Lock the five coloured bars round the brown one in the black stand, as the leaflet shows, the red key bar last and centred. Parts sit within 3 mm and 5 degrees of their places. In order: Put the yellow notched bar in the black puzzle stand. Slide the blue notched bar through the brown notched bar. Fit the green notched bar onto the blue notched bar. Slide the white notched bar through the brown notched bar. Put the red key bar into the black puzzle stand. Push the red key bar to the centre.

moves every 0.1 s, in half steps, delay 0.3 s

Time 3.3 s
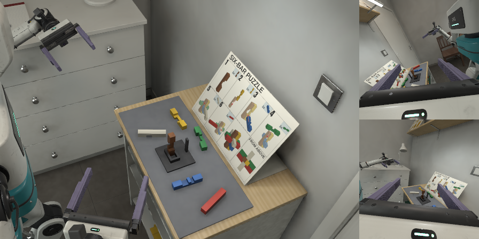C546 R470678373515507599599499485128e420737305 L419689501560507420422529444128e320710516

hold
B505500500
B519500500
B534500500
B544500500
B545500500
B536500501
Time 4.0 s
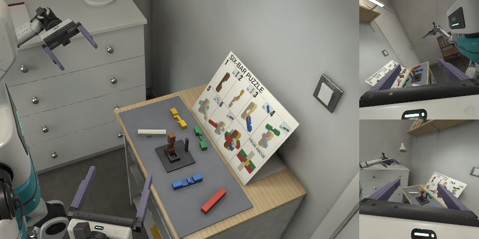C546 R477678376515507599599498485128e427737308 L425689504560507420422529444128e326710519

B519500501
hold
hold
hold
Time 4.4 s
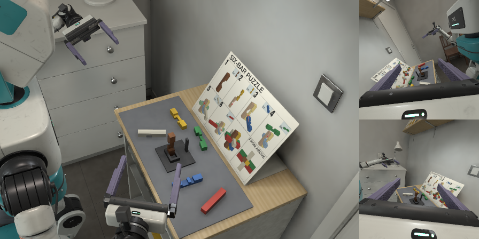C546 R492678384515507599599499485128e441737315 L440689512560507420422529444128e340710526

hold
hold
hold
L525522498507502508484
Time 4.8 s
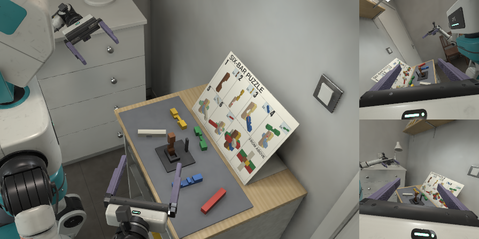C546 R490678383515507599599499485128e440737315 L439689511560507420422529444128e339710526

L552546497512502517460
L571562497517502524500
L580570498520502527460
L584576499522502528460
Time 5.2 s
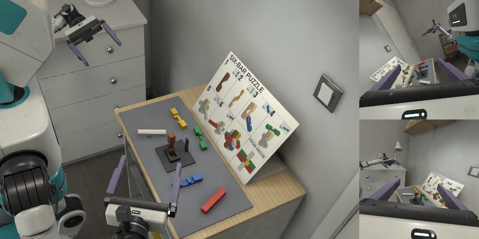C546 R490678383515507599599499485128e440737315 L444694511558514420420527447128e343707529

L589580500524500528460
L590580499526498527460
L592580498526498527478
L590580499527498529500
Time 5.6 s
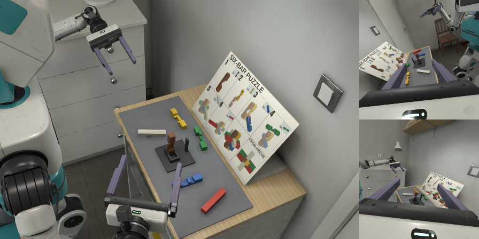C546 R490678383515507599599499485128e440737315 L462710510551538422414517452066e361705535

L590580499526498527500
L591578501528496526500
L589578502530496526500
L583572502529496522500
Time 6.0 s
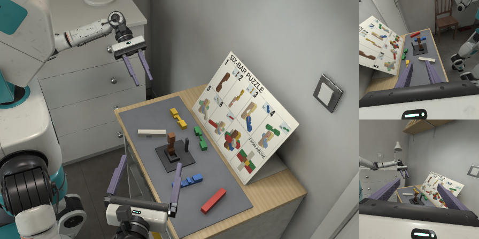C546 R490678383515507599599499485128e440737315 L482727510540561431411508455044e385705533

L574564500525496519500
L553546501519496513500
L536530500513498508500
L522520501508498506500
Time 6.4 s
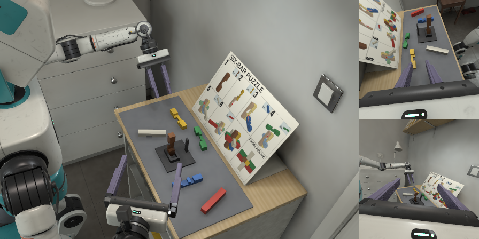C546 R491678383515507599599499485128e440737315 L499743510529579445411501454044e408700526

L515512499506498504500
L509506501
hold
hold
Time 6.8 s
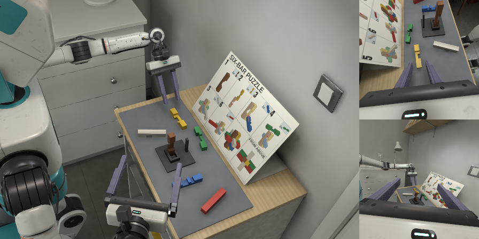C546 R491678383515507599599499485128e440737315 L505748510525584451412499453044e416697521

hold
L504520492
L506540485502500499500
L505546484
L506540487
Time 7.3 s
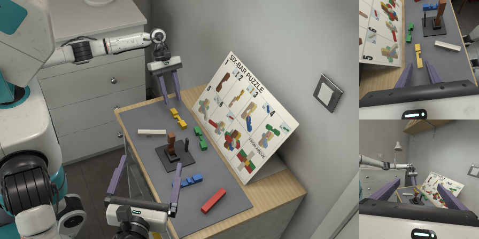C546 R490678383515507599599499485128e440737315 L505748510525584452412500453044e417697520

L506532492
L504522494
L501514497
L499510498
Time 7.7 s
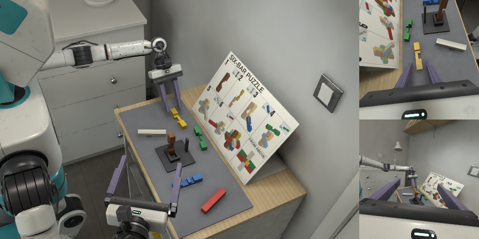C546 R490678383515507599599499485128e440737315 L507758507525584452412500453044e417701518

L499506498
hold
hold
L500500500500500500460
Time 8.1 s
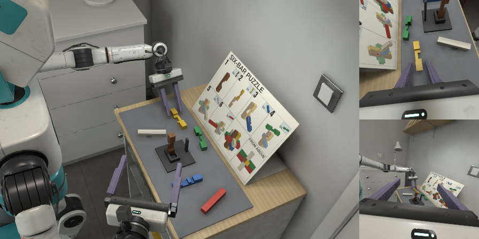C546 R490678383515507599599499485128e440737315 L507760506525584452412500453044e417702517

L500500500500500500460
L500500500500500500460
L500500500500500500460
hold
hold
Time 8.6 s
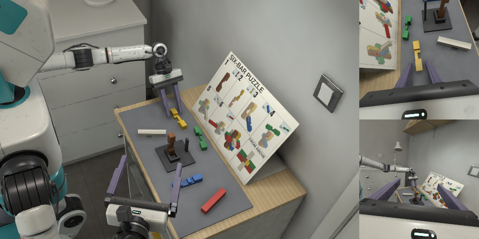C546 R490678383515507599599499485128e440737315 L507761506525584452412500453030e417702517

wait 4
R510518522498490501473 L497468486495500497500
R522540547494478502460 L493436467489500493500
R531554566492470501460 L488424434477502489500
R534562575491466499460 L481424407467504484500e456538513
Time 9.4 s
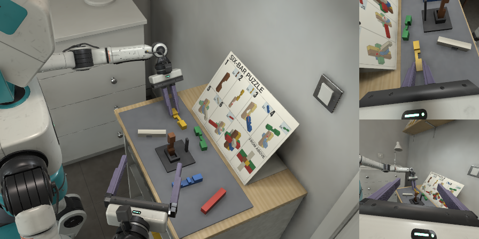C546 R491678383514507599599499486128e441737315 L507760505526584452412500453021e416702518

R537568578491466499460 L479422393462504481500
R539570578491466499464 L476422390459504480500
R539570578491464499500e581482553 L475430384458506481500
R536566576491466499500e581480565 L475440382456506481500
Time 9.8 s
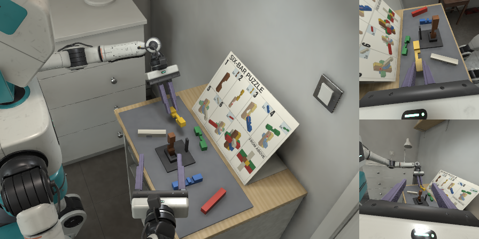C546 R497690398490513599599499510070e454733318 L504743490533571438411501454021e406709522

R525556574491474499500e562484564 L474452386456504481500
R510544566493482498500 L476462396460504482500
R498526549497490497500 L481476424471502484500
R493512534 L488490453482502491500
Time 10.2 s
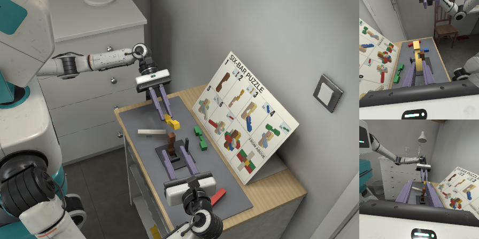C546 R505705415464518592593500536044e470730331 L498729465539544419410500457021e398721518

R491506524 L493496473488502496500
R493504517 L496498482
R496502508 L499500490497500499500
L500500494497500499500
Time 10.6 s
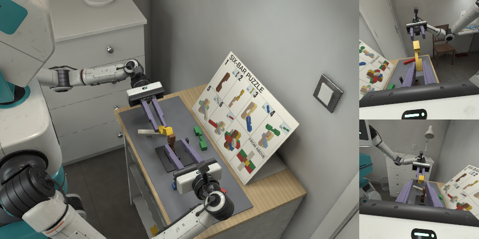C546 R505710425458520589590500543044e472730336 L494725450541524412409500458021e394728513

L499498496
hold
hold
hold
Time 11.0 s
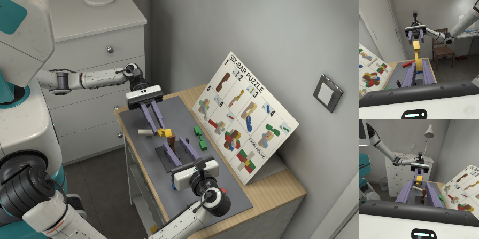C546 R504710426459521589591500542044e472730336 L494725448541521411409500458021e394729512

R492504515
R484510533498500501500
R482510540
R484508535
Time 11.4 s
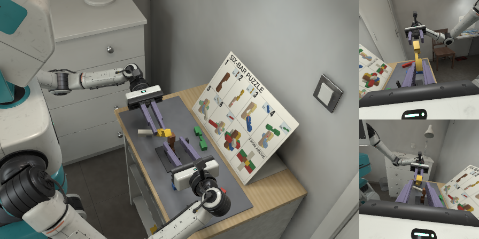C546 R504711427459521589591500542044e472731337 L494724448541521411409500458021e394729512

R487506525
R491506518
R494504513
R495502510
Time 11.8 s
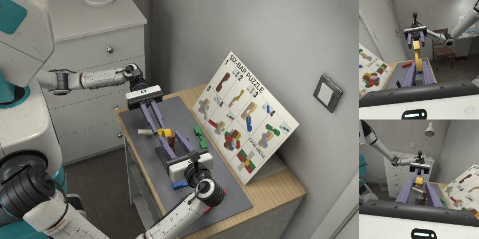C546 R500713435459521589591500542044e471732340 L494724448541521411409500458021e394729512

hold
hold
R500500500500500500460
R500500500500500500460
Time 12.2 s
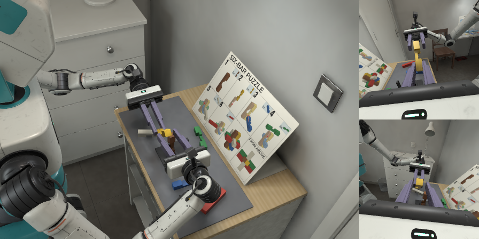C546 R499713437459521589591500542044e470733341 L494724448541521411409500458021e394729512

R500500500500500500460
hold
R500500500500500500460
R500500500500502500479
hold
R502500499500500500500
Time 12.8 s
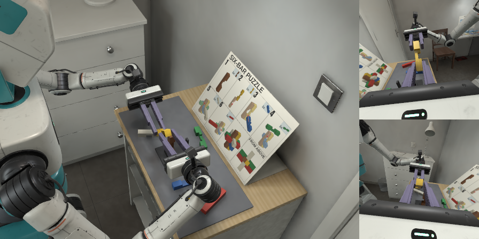C546 R499713437459521589591500542021e470733341 L494724448541521411409500458021e394729512

hold
hold
L500500500499500498500
hold
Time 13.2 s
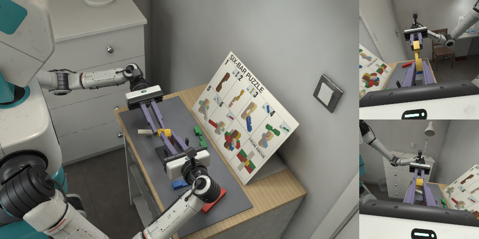C546 R499713437459521589591500542021e470733341 L494724448541521411409500458021e394729512

L500500500
L500500500500500500515
hold
hold
hold
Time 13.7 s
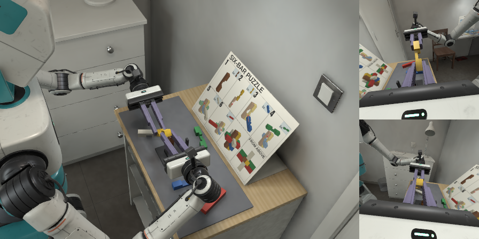C546 R499713437459521589591500542021e470733341 L494725448541521411409500458021e394729512

L497498505
L487492525
L478488548503500501503
L472500562513494506500
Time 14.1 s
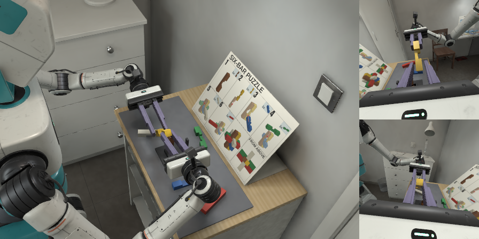C546 R499713437459521589591500542021e470733341 L494724448541521411409500458036e393729512

L475520570525486513504
L477538569536482519500
R504498501497500499500 L479550564541478526500
R521488495485500494500 L483550556539478527500
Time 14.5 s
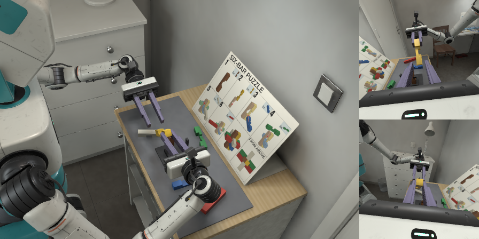C546 R499713437459521589591500542021e470733341 L489725461544532416412500453043e386724520

R539480491473500488500 L483544550536482524500e493470523
R545490495460500482500 L486534541528486520500
R542510500452500476500 L489524529520488514500
R531536511449500475500e550440530 L493514517
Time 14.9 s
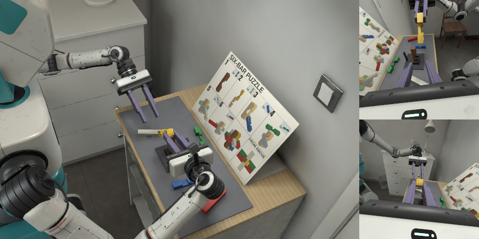C546 R503711436460532586591501542021e477727341 L484735474547562437420500440043e382716528

R515558520449502475500e534458539 L497504505503498503500
R497566528452502478500e523472543 L500500500
R486562532459500480500
R486552532472500486500
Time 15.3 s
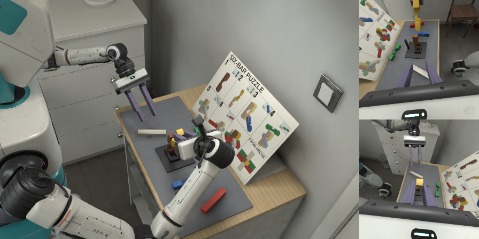C546 R510718438469568567591501542021e489714347 L483739478546571446424500436043e382714529

R489542529485500492500
R492530520
R496520512
R497512510
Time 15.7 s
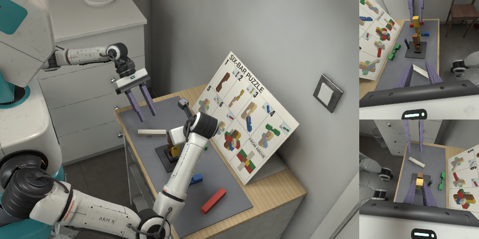C546 R507730445477584549591501542021e491711356 L483739478546571446423500436043e382714529

R498508507500500500500
R499504503
R498502501
R500502500
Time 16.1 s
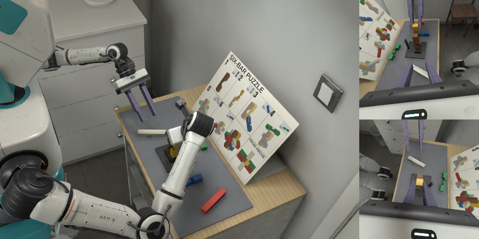C546 R507733447477584549591500542021e490712357 L483739478546571446423500436043e382714529

hold
hold
hold
R501500502
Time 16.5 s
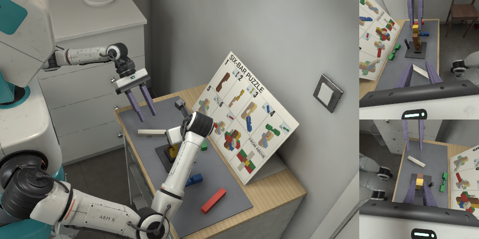C546 R506734447477584549591500542021e490713357 L483739478546571446423500436043e382714529

R499500504
R498504507
R499508504
R500512500
R500512500
R500512500
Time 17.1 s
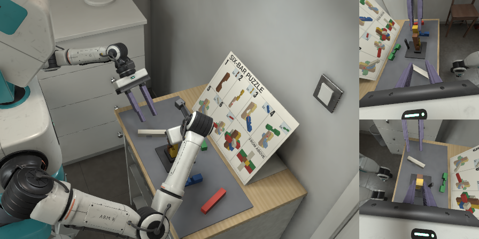C546 R506734448477584549591500542021e490713357 L483739478546571446423500436043e382714529

R500512500
R500510500
R500510500
R500508500
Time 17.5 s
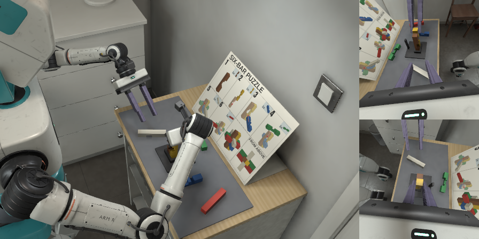C546 R506737448477584549591500542021e489714357 L483739478546571446423500436043e382714529

R500506500
hold
R500502500
hold
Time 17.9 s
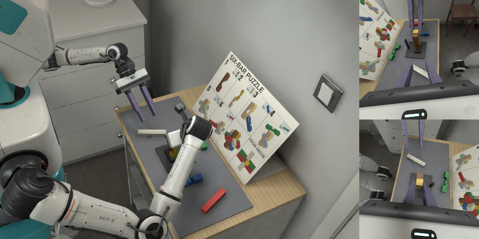C546 R506739449477584549591501542021e489715356 L483739478546571446423500436043e382714529

hold
R500502500500500500515
hold
hold
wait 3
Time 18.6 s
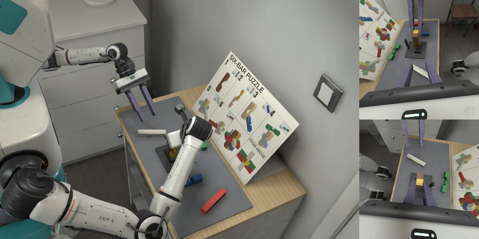C546 R506739448477584549591500542035e489715356 L483739478546571446423500436043e382714529

R503490495 L501502489500496500500
R509466482 L498506463500482500500
R525448481503502501504 L498512433503466501500
R553450501510508503500e513476513 L502514413503454501500
R577474527515514506507e509484527 L511514401501448502500
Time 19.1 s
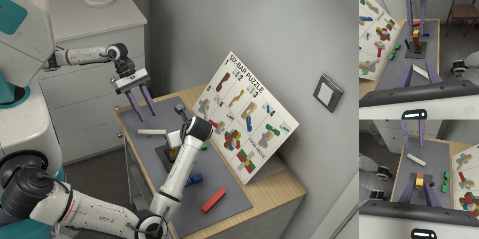C546 R507738448477584549591501542036e490713356 L483739476547571447425500433043e381715529

R585518545517516507500e503496533 L521514400499444503500
R582552548517516507500 L531512405501442502500e592570391
R567564543516514503500 L534510414500444500500e592554380
R551564531513510500500 L536510420501448502500e605502410
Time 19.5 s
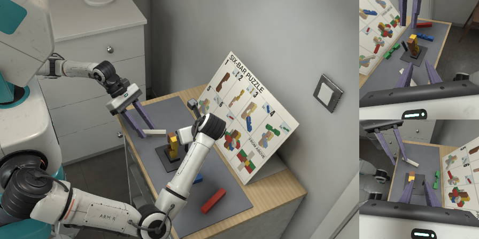C546 R519730450478579557594501535042e492710360 L484742456561572467452500412043e391725518

R535552522508508499500 L541510423501450502500e633436444
R523536513504506499500 L546512425501450502500e638412439
R513526508504504499500 L549514433499450503500e615422415
R509520508 L550512437499454503500e590432398
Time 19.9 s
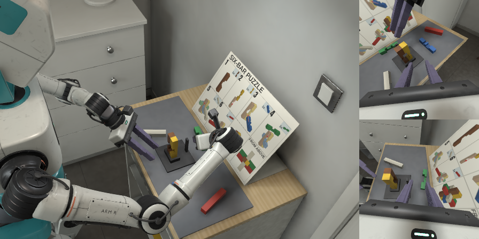C546 R533743458480572566596501528043e490711366 L492745437568573494491500400043e415725498

R508514504 L542508450498464501500e562444414
R505504503500502500500 L529504467498476501500e536458444
L519504481498486501500e520470466
R498500501 L514504487498492501500e512478479
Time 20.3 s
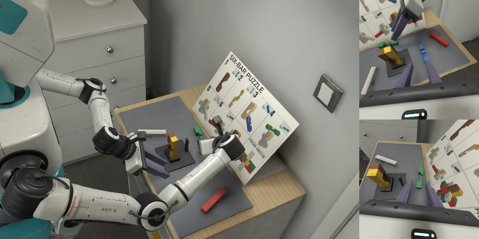C546 R536748460482571569597500526043e489712368 L502747422565574519527501404043e436710478

L508502493498496501500e507488489
L503500497
hold
hold
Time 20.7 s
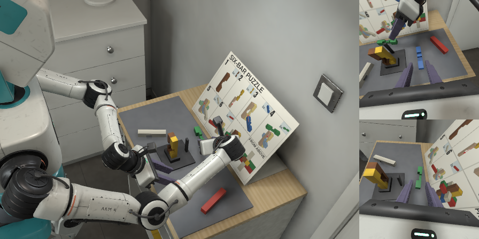C546 R536748460483571569597500525043e489712368 L507748418562574525537500407043e439705472

L500504500
L507520502e501494504
L515538506e505488503
L517542507e506486504
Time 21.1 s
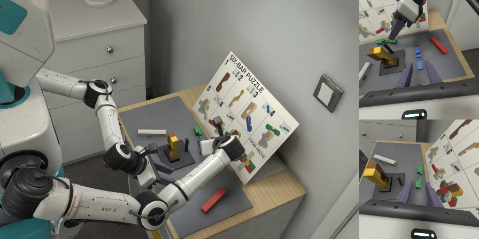C546 R536748460483571569597500525043e489712368 L507748418562574525537500407043e439705472

L515540506e505486503
L510530505e504488501
L507520502e504488501
L504514501e504490501
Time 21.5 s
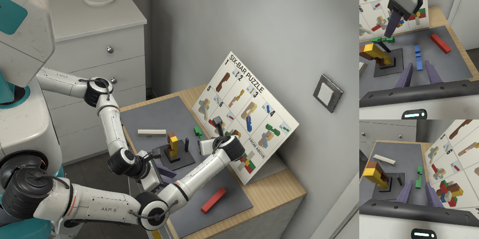C546 R536748460483571569597500525043e489712368 L510757419562574525537500407043e440702472

L503510501e503492501
Le502494499
hold
hold
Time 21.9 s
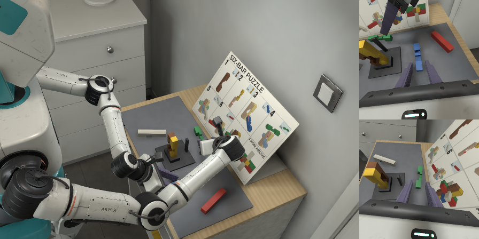C546 R536749460483571569597500525043e489712368 L511760420562574525537500407043e441700472

L500500500498500501460
L500500500498500501460
L500500500500500500460
L500500500502500499472
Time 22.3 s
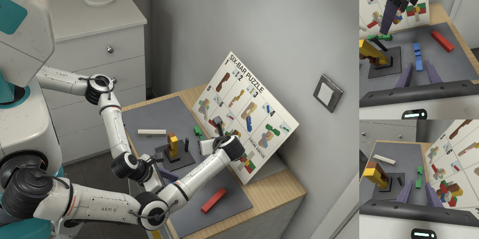C546 R536748460483571569597500525043e489712368 L511760420562574525537499407043e441699472

hold
hold
hold
hold
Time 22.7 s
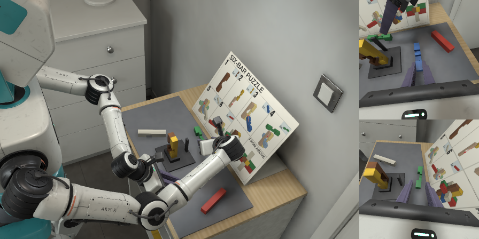C546 R536748460483571569597500525043e489712368 L511760420562574525537500407021e441699472

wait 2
L482478498
L459456497498498501500
L425458504e508464525
L398474516500496500500e510448530
L393482540501494502500e507440540
L404484564501494504500e502428550
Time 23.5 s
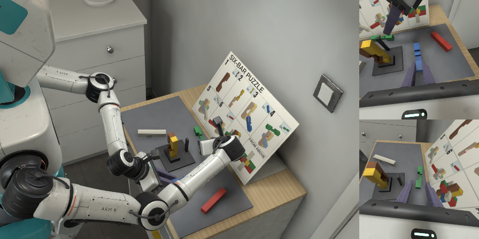C546 R536748460483571569597500525043e489712368 L505755419562574524538499407021e442695476

L427488577501494504500e495432559
L452492575501494502500e490438552
L480496553e491462535
L502500531e493486522
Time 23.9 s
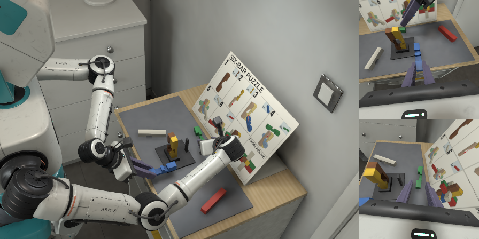C546 R536748460483571569597500525043e489712368 L484750429562574525540498408021e442682487

L508504516e496496512
L506502511
L504500505
L503500503
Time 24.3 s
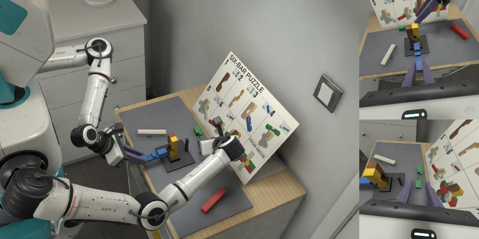C546 R536748460483571569597500525043e489712368 L480750439561575527542499409021e441676493

hold
hold
hold
L503500501
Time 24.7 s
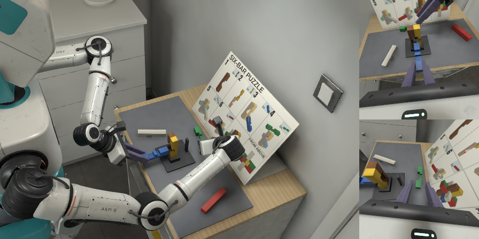C546 R536748460483571569597500525043e489712368 L481750440561575527542499409021e440676494

L505500503
L508500504
L508500506
L510500505
L510500505
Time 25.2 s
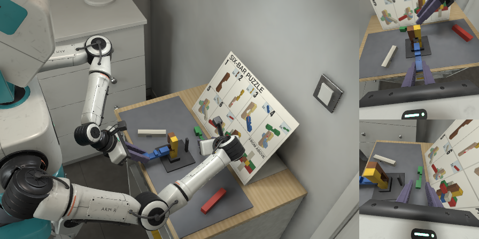C546 R536748460483571569597500525043e489712368 L482750441561575527542499409021e440676494

L510500505
L510498505
L510498505
L510500505
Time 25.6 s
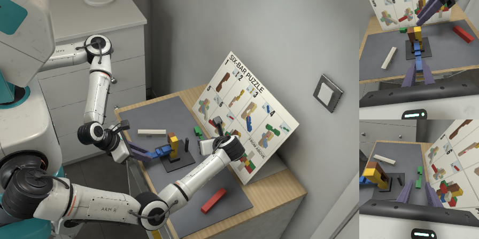C546 R536748460483571569597500525043e489712368 L484750442561575527542499409021e440676495

L510500505
L510500505
L510500503
L510500505
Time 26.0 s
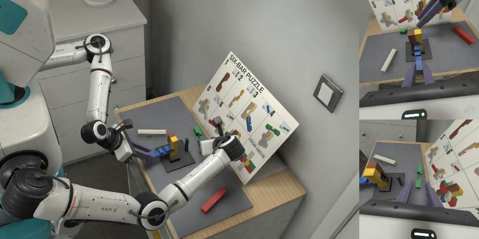C546 R536748460483571569597500525043e489712368 L486750443561575527542499409021e439675496

L510500505
L510500505
L510500505
L510500505
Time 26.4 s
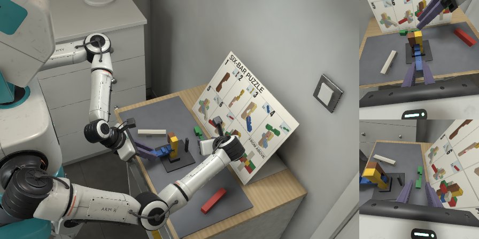C546 R536748460483571569597500525043e489712368 L489750444561575527542499409021e439675496

L510500505
L510500505
L510500505
L510500503
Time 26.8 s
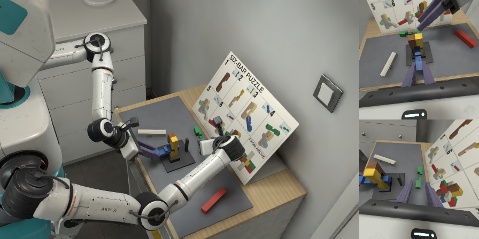C546 R536748460483571569597500525043e489712368 L491750445561575527542499409021e439675497

L510500503
L510500505
L510500505
L510500505
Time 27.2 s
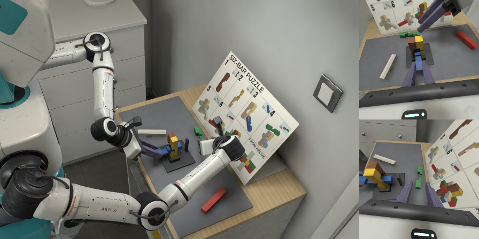C546 R536748460483571569597500525043e489712368 L493750446561575527542499409021e439675498

L510500505
L510500505
L510500505
L510500503
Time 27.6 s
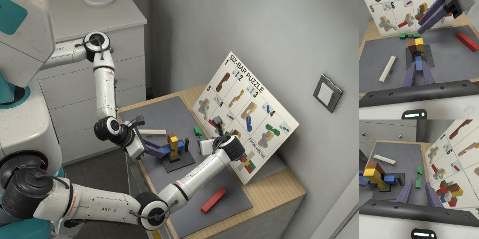C546 R536748460483571569597500525043e489712368 L495750447561575527542499409021e438675498

L505502503
L503502501
hold
hold
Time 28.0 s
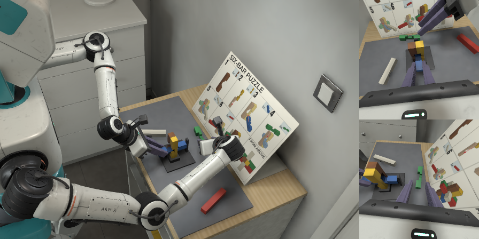C546 R536748460483571569597500525043e489712368 L497750448561575527542499409021e438675498

L501500502
hold
hold
L500502500500500500515
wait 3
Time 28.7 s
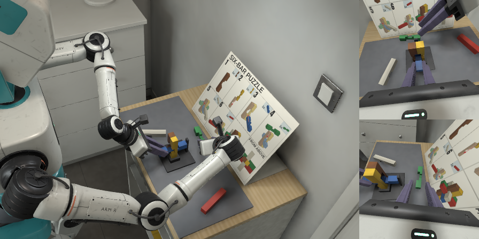C546 R536748460483571569597500525043e489712368 L498750448561575527542499409021e438675499

hold
R498512507 L494490496
R496530514 L485476492
R496540518 L477468489e501476497
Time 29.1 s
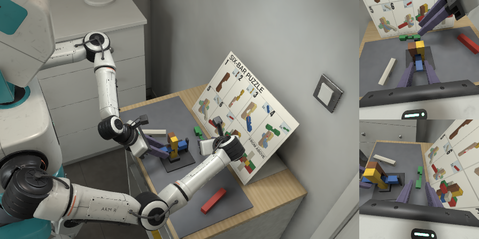C546 R536748460483571569597500525043e489712368 L498751448561575527542499409036e438675499

R496540518 L475466489
R498532513 L478470491
R499524509 L483478493
R500514506 L490486495
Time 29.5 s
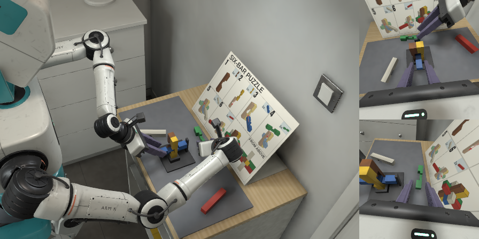C546 R535755463482571569597500525043e488713371 L494745446561575527542499409036e438671498

R499510504
R499506503 L500498500
hold
hold
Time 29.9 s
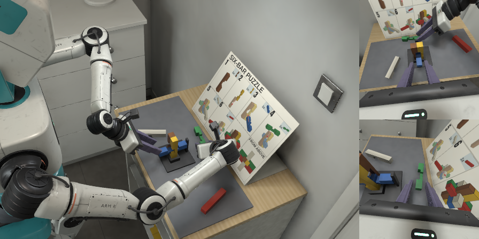C546 R535760465482571569597500525043e487714372 L491741445561575527542499409036e438670498

R500500500500500500460
R500500500500500500460
R500500500500500500460
hold
R500500500500500500474
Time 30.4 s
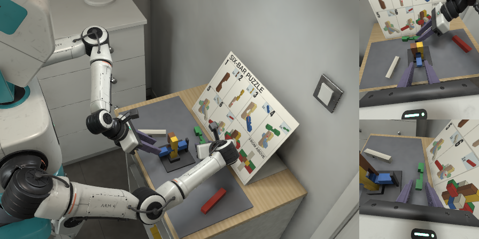C546 R535760465483571569597500525043e487714373 L491741445561575527542499409036e438670498

hold
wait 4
R497470497 L484508529501510502503
R493438492500498500500 L468514561499520504507
R482416485500496500500 L455518585497530505500e416484615
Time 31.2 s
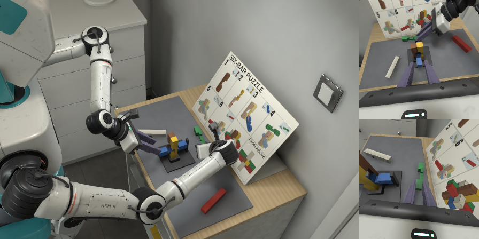C546 R535760465483571569597500525021e487714372 L491741445561575527542499409036e438670498

R469406477500492500500 L450522595499534504508e391482621
R457408462501488502500 L449522593500534506500e376486609
R448416452501486502500 L454520583500530506500e376488588
R440432446501486502500 L465514560499522504500e403492556
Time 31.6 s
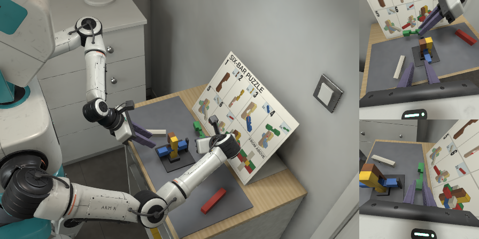C546 R532746462482571568596499526021e489712366 L484744459563576516526499403044e421667521

R435448444499484503500 L474506536499512503500e436496530
R440466448499484504500 L482504521501506502500
R452484459501488502500 L488502515501504502500
R473502475501492502500e490514484 L494500508
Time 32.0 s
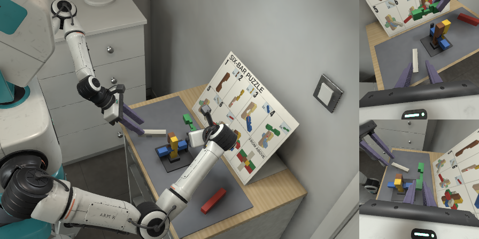C546 R520729452476571566594499535021e490713356 L475748475562578503506500400044e400665535

R489514491
R497516499 L500502500500500500500
R500510500 L500502500
R500506500
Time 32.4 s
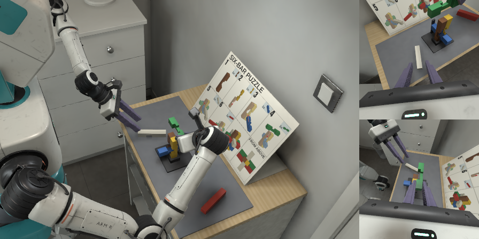C546 R512727445470571564591500542021e488715352 L472748478562579502503500400044e396665536

R500504500
R500502500
hold
hold
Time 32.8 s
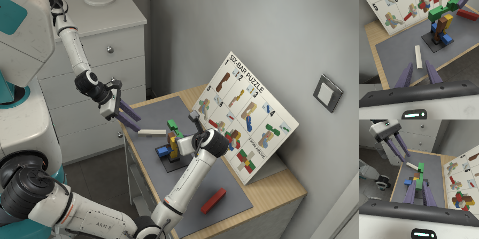C546 R511729445470571564591500542021e488716351 L472748478562579502503500400044e396665536

R500502500
R500506500
R501508502
R501510502
R498512501
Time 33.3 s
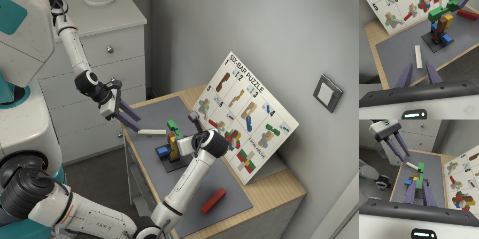C546 R511730445470571564591500542021e488716351 L472748478562579502503500400044e396665536

R500512500
R500510500
R500512500
R500512500
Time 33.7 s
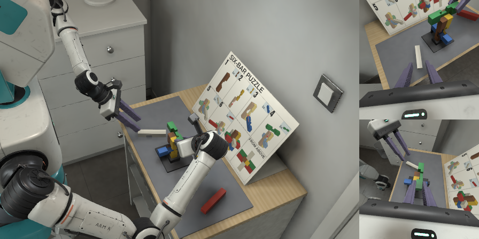C546 R511732445470571564591500542021e487717351 L472748478562579502503500400044e396665536

R500512500
R500512500
R500512500
R500510500
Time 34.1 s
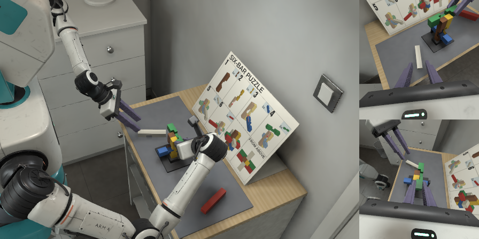C546 R511735445470571564591500542021e486718351 L472748478562579502503500400044e396665536

R500510500
R500512500
R499512498
R499510498
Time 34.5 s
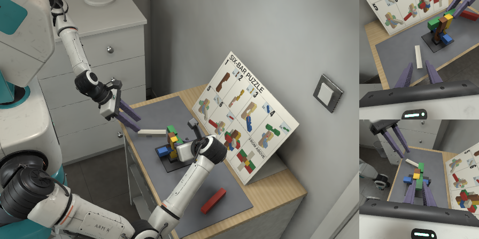C546 R511737445470571564591500542021e486719350 L472748478562579502503500400044e396665536

R500510500
R500512500
R500512500
R500512500
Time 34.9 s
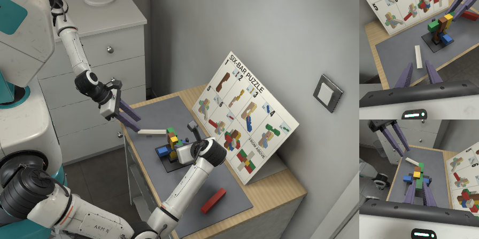C546 R511740445470571564591500542021e485720350 L472748478562579502503500400044e396665536

R500510500
R500510500
R500512500
R500512500
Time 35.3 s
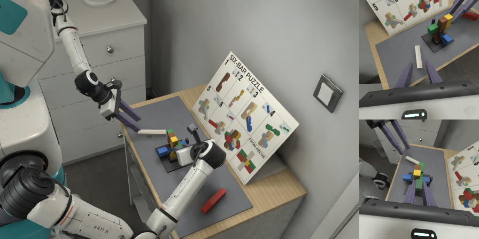C546 R511742445470571564591500542021e484721349 L472748478562579502503500400044e396665536

R500512500
R500512500
R500510500
R500510500
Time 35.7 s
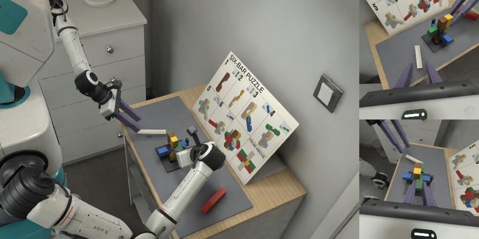C546 R511745445470571564591500542021e484721349 L472748478562579502503500400044e396665536

R500508500
R500504500
R500502500
R500502500
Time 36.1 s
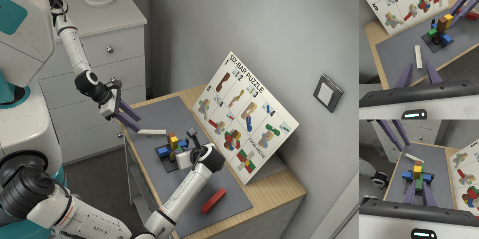C546 R511747445470571564591500542021e483722349 L472748478562579502503500400044e396665536

hold
hold
R500502500500500500515
hold
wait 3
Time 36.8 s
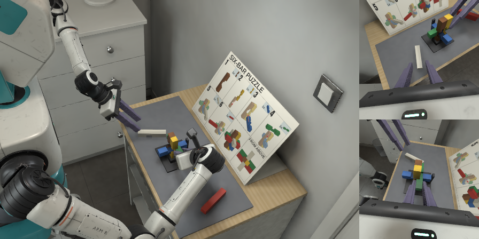C546 R511748445470571564591500542021e483722349 L472748478562579502503500400044e396665536

hold
R501494497 L503506501
R506482487 L509524501
R512472479 L515540501
R513468475 L517544501e523522492
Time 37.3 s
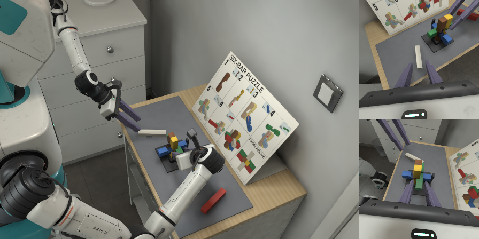C546 R511748445470571564591500542036e483722349 L472748478562579502503500400044e396665536

R511468475 L515538501e519516494
R510476480e504492494 L511526501e511516496
R506484487e502496499 L504518501
R503492495 L504512501
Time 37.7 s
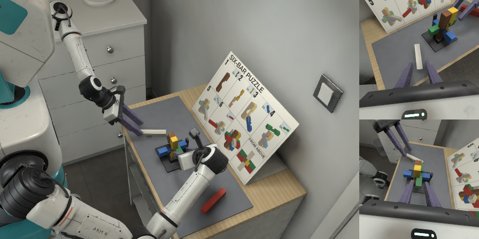C546 R513742440470571564591500542036e485719346 L476757478562579502503500400044e401670535

L502508499
hold
L500500500
L500500500500500500460
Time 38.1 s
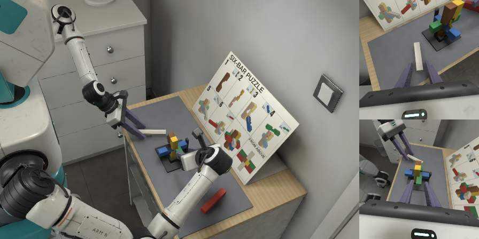C546 R515739438470571564591500542036e485719346 L477760478562579502503500400044e402673534

L500500500500500500460
L500500500500500500460
hold
L500500500500500500464
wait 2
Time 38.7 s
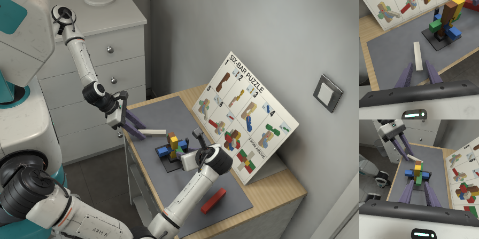C546 R515739438470571564591500542036e485719346 L477761478562579502503500400025e402673534

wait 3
R507506478500518500503 L501470491500498500500
R519510456497538499505 L504438480500494500500
R524514435497552499500 L507418459501488502500e542452473
R528516427498558501500 L509414440501482502500e567448456
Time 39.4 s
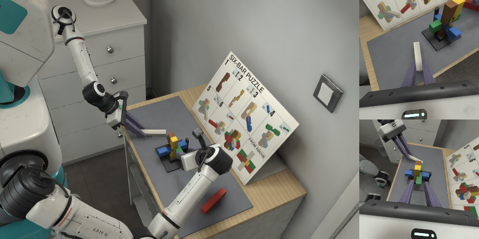C546 R515739436473571565593500537036e484720343 L477758477562579502504499400021e402672534

R533520421498562501500 L501428422502476499500e592462435
R533518421498564501503e438508422 L491450410502472499500e606480414
R529518418498562501500e437508433 L483484405499468498500e611504393
R529518418496562501500e441506444 L482510403499468498500e604524378
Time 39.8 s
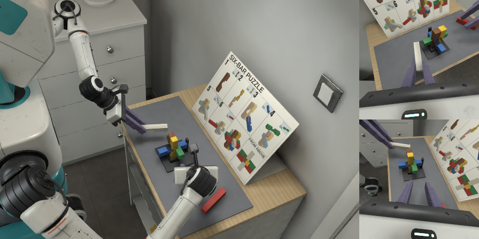C546 R521743421503572569600500495041e472723323 L478741465560579510517500401021e415662525

R529518423496560501500 L501520415499474498500e580532388
R525516430498552501500 L518522435500482500500e552528415
R518512447498538501500 L524518464
R510506467498524501500 L522512490
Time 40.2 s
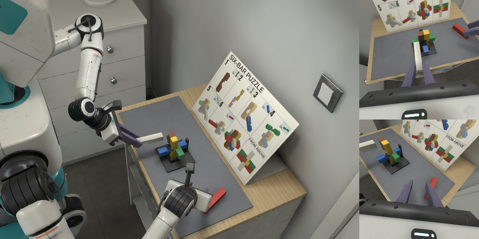C546 R528746403534573559587500450044e459725311 L476741445557578524538500408021e437665501

R506504481498514501500 L515508501497500499500
R504504486498510501500 L511506501
L506502500
R499502498500502500500 L504502501
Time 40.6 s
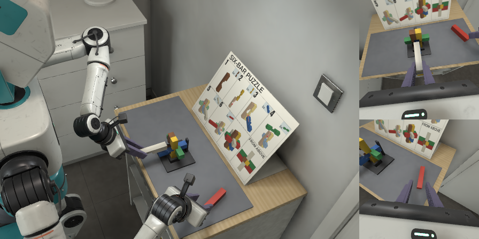C546 R530748395545574550574500433044e454726308 L480744440556579526542499409021e440668495

L503500501
hold
hold
L501500502
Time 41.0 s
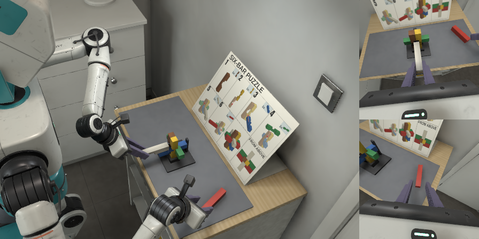C546 R531748394546574549573500431044e454726308 L481744440556579525542499409021e440669495

L503502503
L508504504
L510502503
L510500505
L510500505
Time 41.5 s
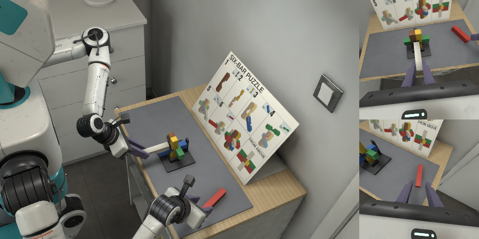C546 R531748394546574549573500431044e454726308 L482745441556579525542499409021e439669495

L510500505
L510500505
L510500505
L510500505
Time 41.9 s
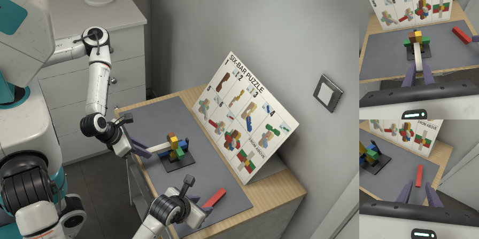C546 R531748394546574549573500431044e454726308 L484745442556579525542499409021e439669496

L510500505
L510500505
L510498505
L510498505
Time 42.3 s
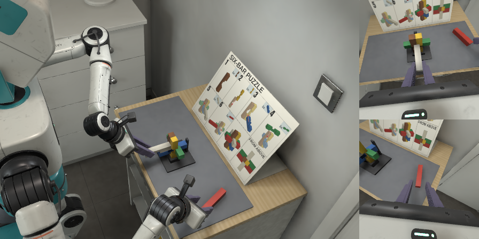C546 R531748394546574549573500431044e454726308 L486745443556579525542499409021e439669497

L510500505
L510500505
L510500505
L510500505
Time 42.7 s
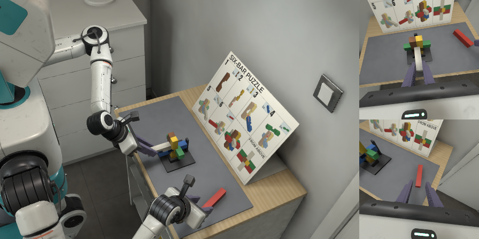C546 R531748394546574549573500431044e454726308 L489745444556579525542499409021e438669498

L510500505
L510500505
L510500505
L510500505
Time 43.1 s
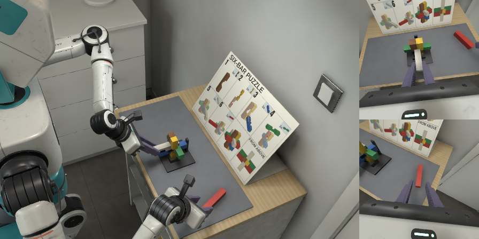C546 R531748394546574549573500431044e454726308 L491745445556579525542499409021e438669498

L510500505
L510500505
L510500505
L510500505
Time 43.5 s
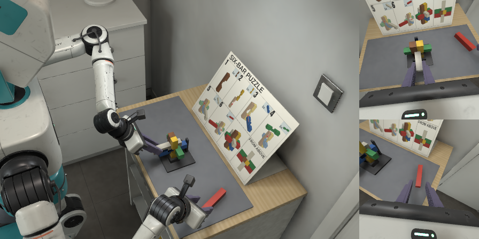C546 R531748394546574549573500431044e454726308 L493745446556579525542499409021e438669499

L510500505
L510500505
L510500505
L508500504
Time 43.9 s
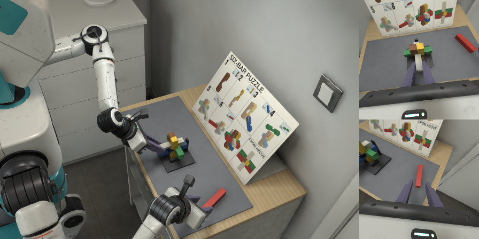C546 R531748394546574549573500431044e454726308 L495745447556579525542499409021e438669499

L505500503
L504500501
L503500501
hold
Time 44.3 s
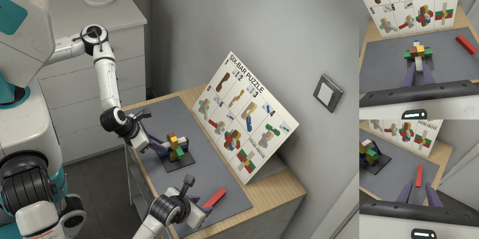C546 R531748394546574549573500431044e454726308 L497745448556579525542499409021e438669499

hold
L500500500500500500515
hold
hold
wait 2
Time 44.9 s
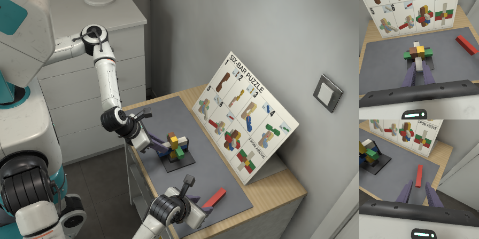C546 R531748394546574549573500431044e454726308 L497745448556579525542499409021e438669499

hold
R503506503 L497494499
R508524510 L490482495e501482496
R511538515 L482470491
R513540514 L477466489
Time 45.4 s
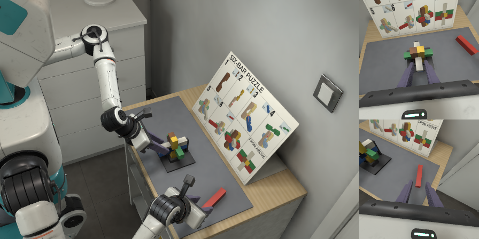C546 R531749394546574549573500431044e454726308 L497745448556579525542499409036e438669499

R510536511 L478468491
R507526508 L483472493
R504518505 L488482496
R503512503 L493492498
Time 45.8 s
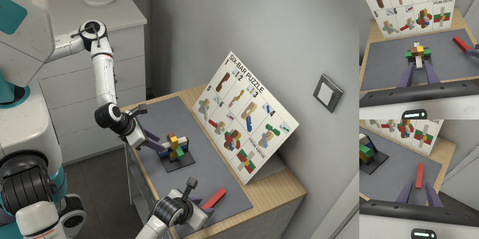C546 R533757397546574549573500431044e453729312 L493738446556579525542499409036e437664499

R503508501
R501504502
R500502500
hold
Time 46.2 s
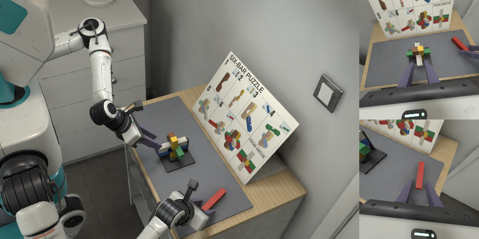C546 R534760398546574549573500431044e453730313 L491735445556579525542499409036e437663499

R500500500500500500460
R500500500500500500460
R500500500500500500460
R500500500500500500462
hold
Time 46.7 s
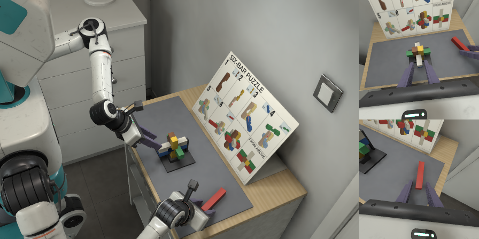C546 R534760398546574549573500431044e453730313 L491735445556579525542499409036e437663499

hold
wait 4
R496476506500490500500 L490478495500500500505
R489456512500478500500 L480456492500500500508
R482458521500460500500 L475448489
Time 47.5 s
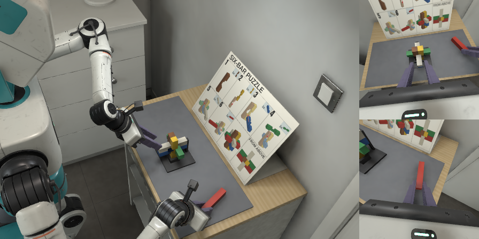C546 R534760398546574549573500431021e453730313 L491735445556579525542499409036e437663499

R474476530501446502500e536472494 L477448489
R471484533501440502500e536480507 L480456490
R469484532500440500500e539484516 L485468492
R468484530500440500500e542486526 L492484496
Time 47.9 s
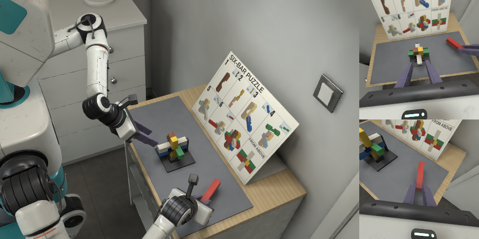C546 R530753402531574559589500454021e460724311 L486725443556579525542499409044e436657499

R467486528500440500500e546490535
R467484528502440499500 L500500500
R468484525500442500500
R470488525500448500500
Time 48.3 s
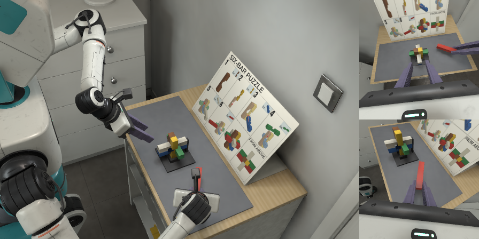C546 R523750409501575567600500498021e469721316 L484720442556579525542499409044e436655499

R475492527500456500500
R481496532500472500500
R486500534500488500500
R491502530
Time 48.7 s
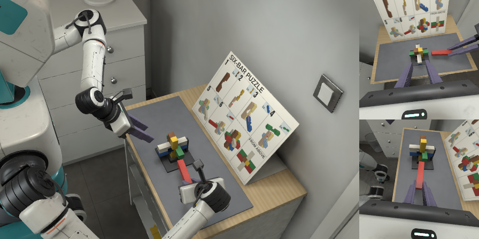C546 R517747415475574562593500537021e479719327 L484720442556579525542499409044e436655498

R495502523 L500500500
R497500516
R498500511
R500502506
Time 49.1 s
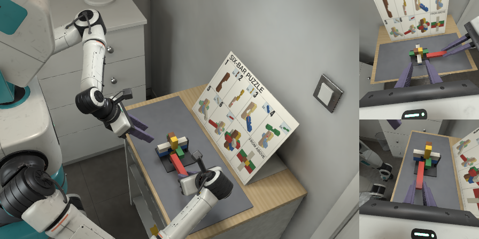C546 R515747421471574561591500542021e481719332 L484720442556579525542499409044e436655498

R499502504
hold
hold
hold
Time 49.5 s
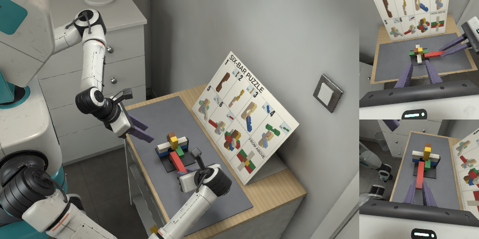C546 R515748423472574561591500542021e481720333 L484720442556579525542499409044e436655498

hold
R503498503
R502498506
R497500510
R495500510
R495500510
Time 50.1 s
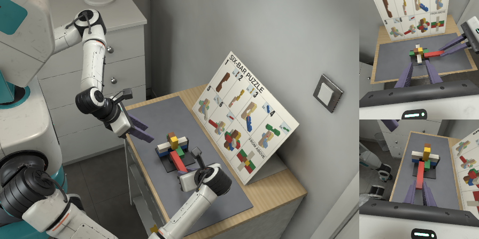C546 R515747424472574561591500542021e481719334 L484720442556579525542499409044e436655499

R496500512
R496500512
R495498510
R495498510
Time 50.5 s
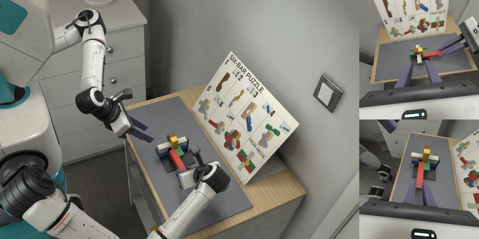C546 R514747426472574561591500542021e481720335 L484720442556579525542499409044e436655499

R495500510
R495500510
R495500510
R495498510
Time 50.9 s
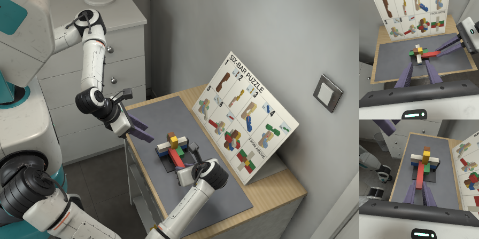C546 R513747428472574561591500542021e482720336 L484720442556579525542499409044e436655498

R496498512
R496500512
R495500510
R494500508e498506511
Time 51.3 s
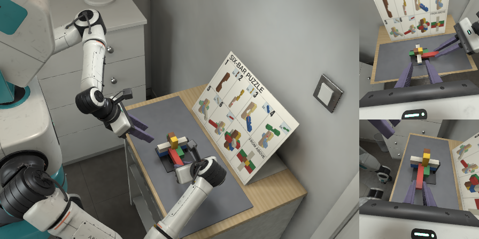C546 R512747430472574561591500542021e482721338 L484720442556579525542499409044e436655498

R495500510
R495500510
R495500510
R497498510
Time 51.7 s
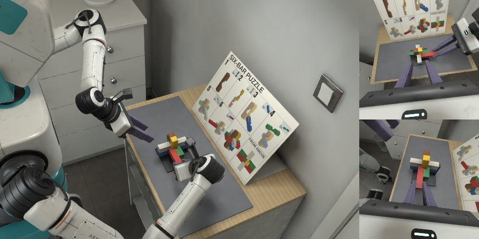C546 R511747433472574561591500542021e481722340 L484720442556579525542499409044e436655498

R496498508
hold
R499500503
hold
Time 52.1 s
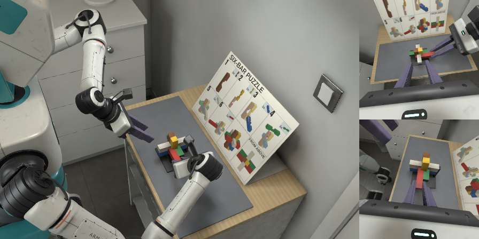C546 R510747435472574561591500542021e482722341 L484720442556579525542499409044e436655498

hold
hold
R500500500500500500515
hold
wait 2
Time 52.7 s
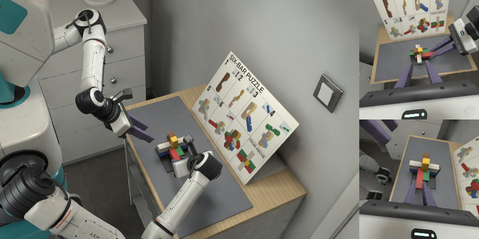C546 R510747435472574561591500542021e482722341 L484720442556579525542499409044e436655498

R501502497
R504504488
R507506478
R511506471
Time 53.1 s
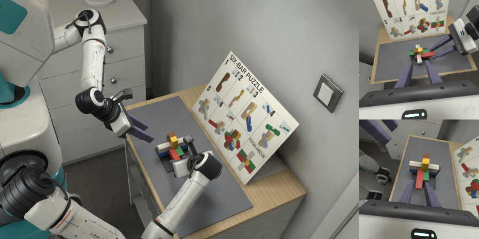C546 R510747435472574561591500542036e482722341 L484720442556579525542499409044e436655499

R512506473
R509506478
R506504485
R502502493
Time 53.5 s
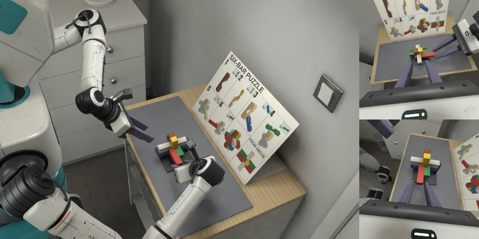C546 R512749429472574561591500542036e481721337 L484720442556579525542499409044e436655499

hold
hold
R500500500500500500465
hold
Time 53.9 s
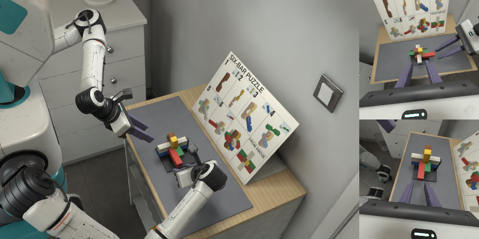C546 R512749427472574561591500542036e481721336 L484720442556579525542499409044e436655499

hold
hold
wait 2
R501500502
R497500510
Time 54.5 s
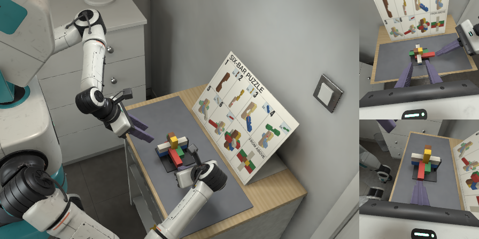C546 R512749427472574561591500542000e481721336 L484720442556579525542499409044e436655499

R491500518
R489500523
R487500525
R489500523
R492500520
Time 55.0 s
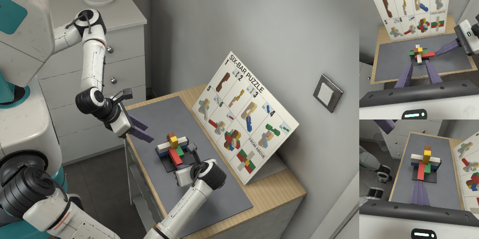C546 R511749430472574561591500542000e481722338 L484720442556579525542499409044e436655498

R494500515
R497500510
hold
R499498503
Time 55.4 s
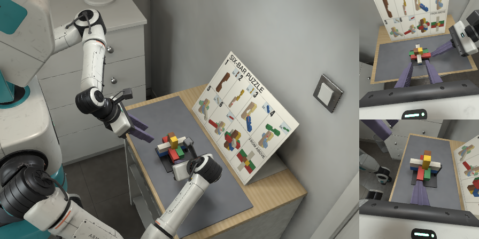C546 R509749435472574561591500542000e481722340 L484720442556579525542499409044e436655498

hold
hold
hold
R508490480500500500510
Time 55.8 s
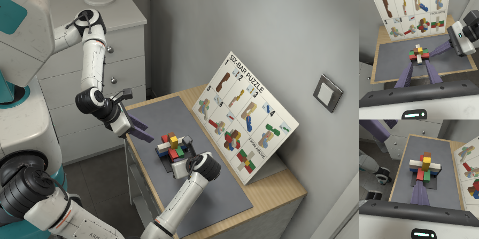C546 R509749436472574561591500542000e481722341 L484720442556579525542499409044e436655498

R518474460500500500536
R524454447
R526440447500498500540e514474480
R524440452500498500540e514476485
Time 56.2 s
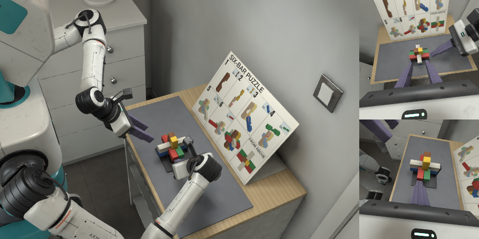C546 R511746431472574561591500542000e482721338 L484720442556579525542499409044e436655499

R519448458498500501540
R514462466498500501523
R511472477
R507486489
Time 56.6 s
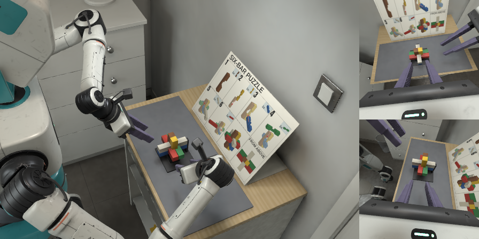C546 R516734421472574561591500542062e484715334 L484720442556579525542499409044e436655499

hold
hold
hold
hold
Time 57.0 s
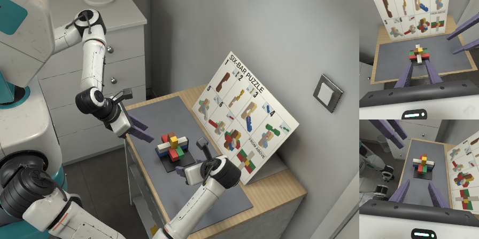C546 R517730418472575560591500542065e486713333 L484720442556579525542499409044e436655499

hold
hold
hold
hold
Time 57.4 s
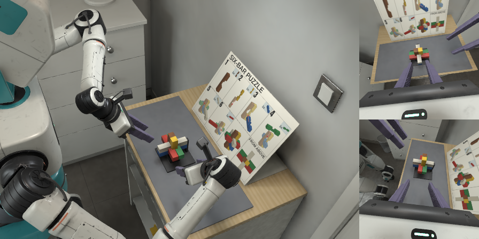C546 R517730418471575560591500542065e486713333 L484720442556579525542499409044e436655499

hold
hold
hold
hold
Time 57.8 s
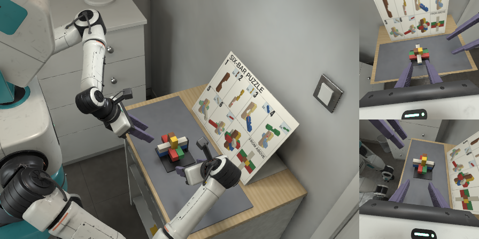C546 R517730418471575560591500542065e486713333 L484720442556579525542499409044e436655499

done
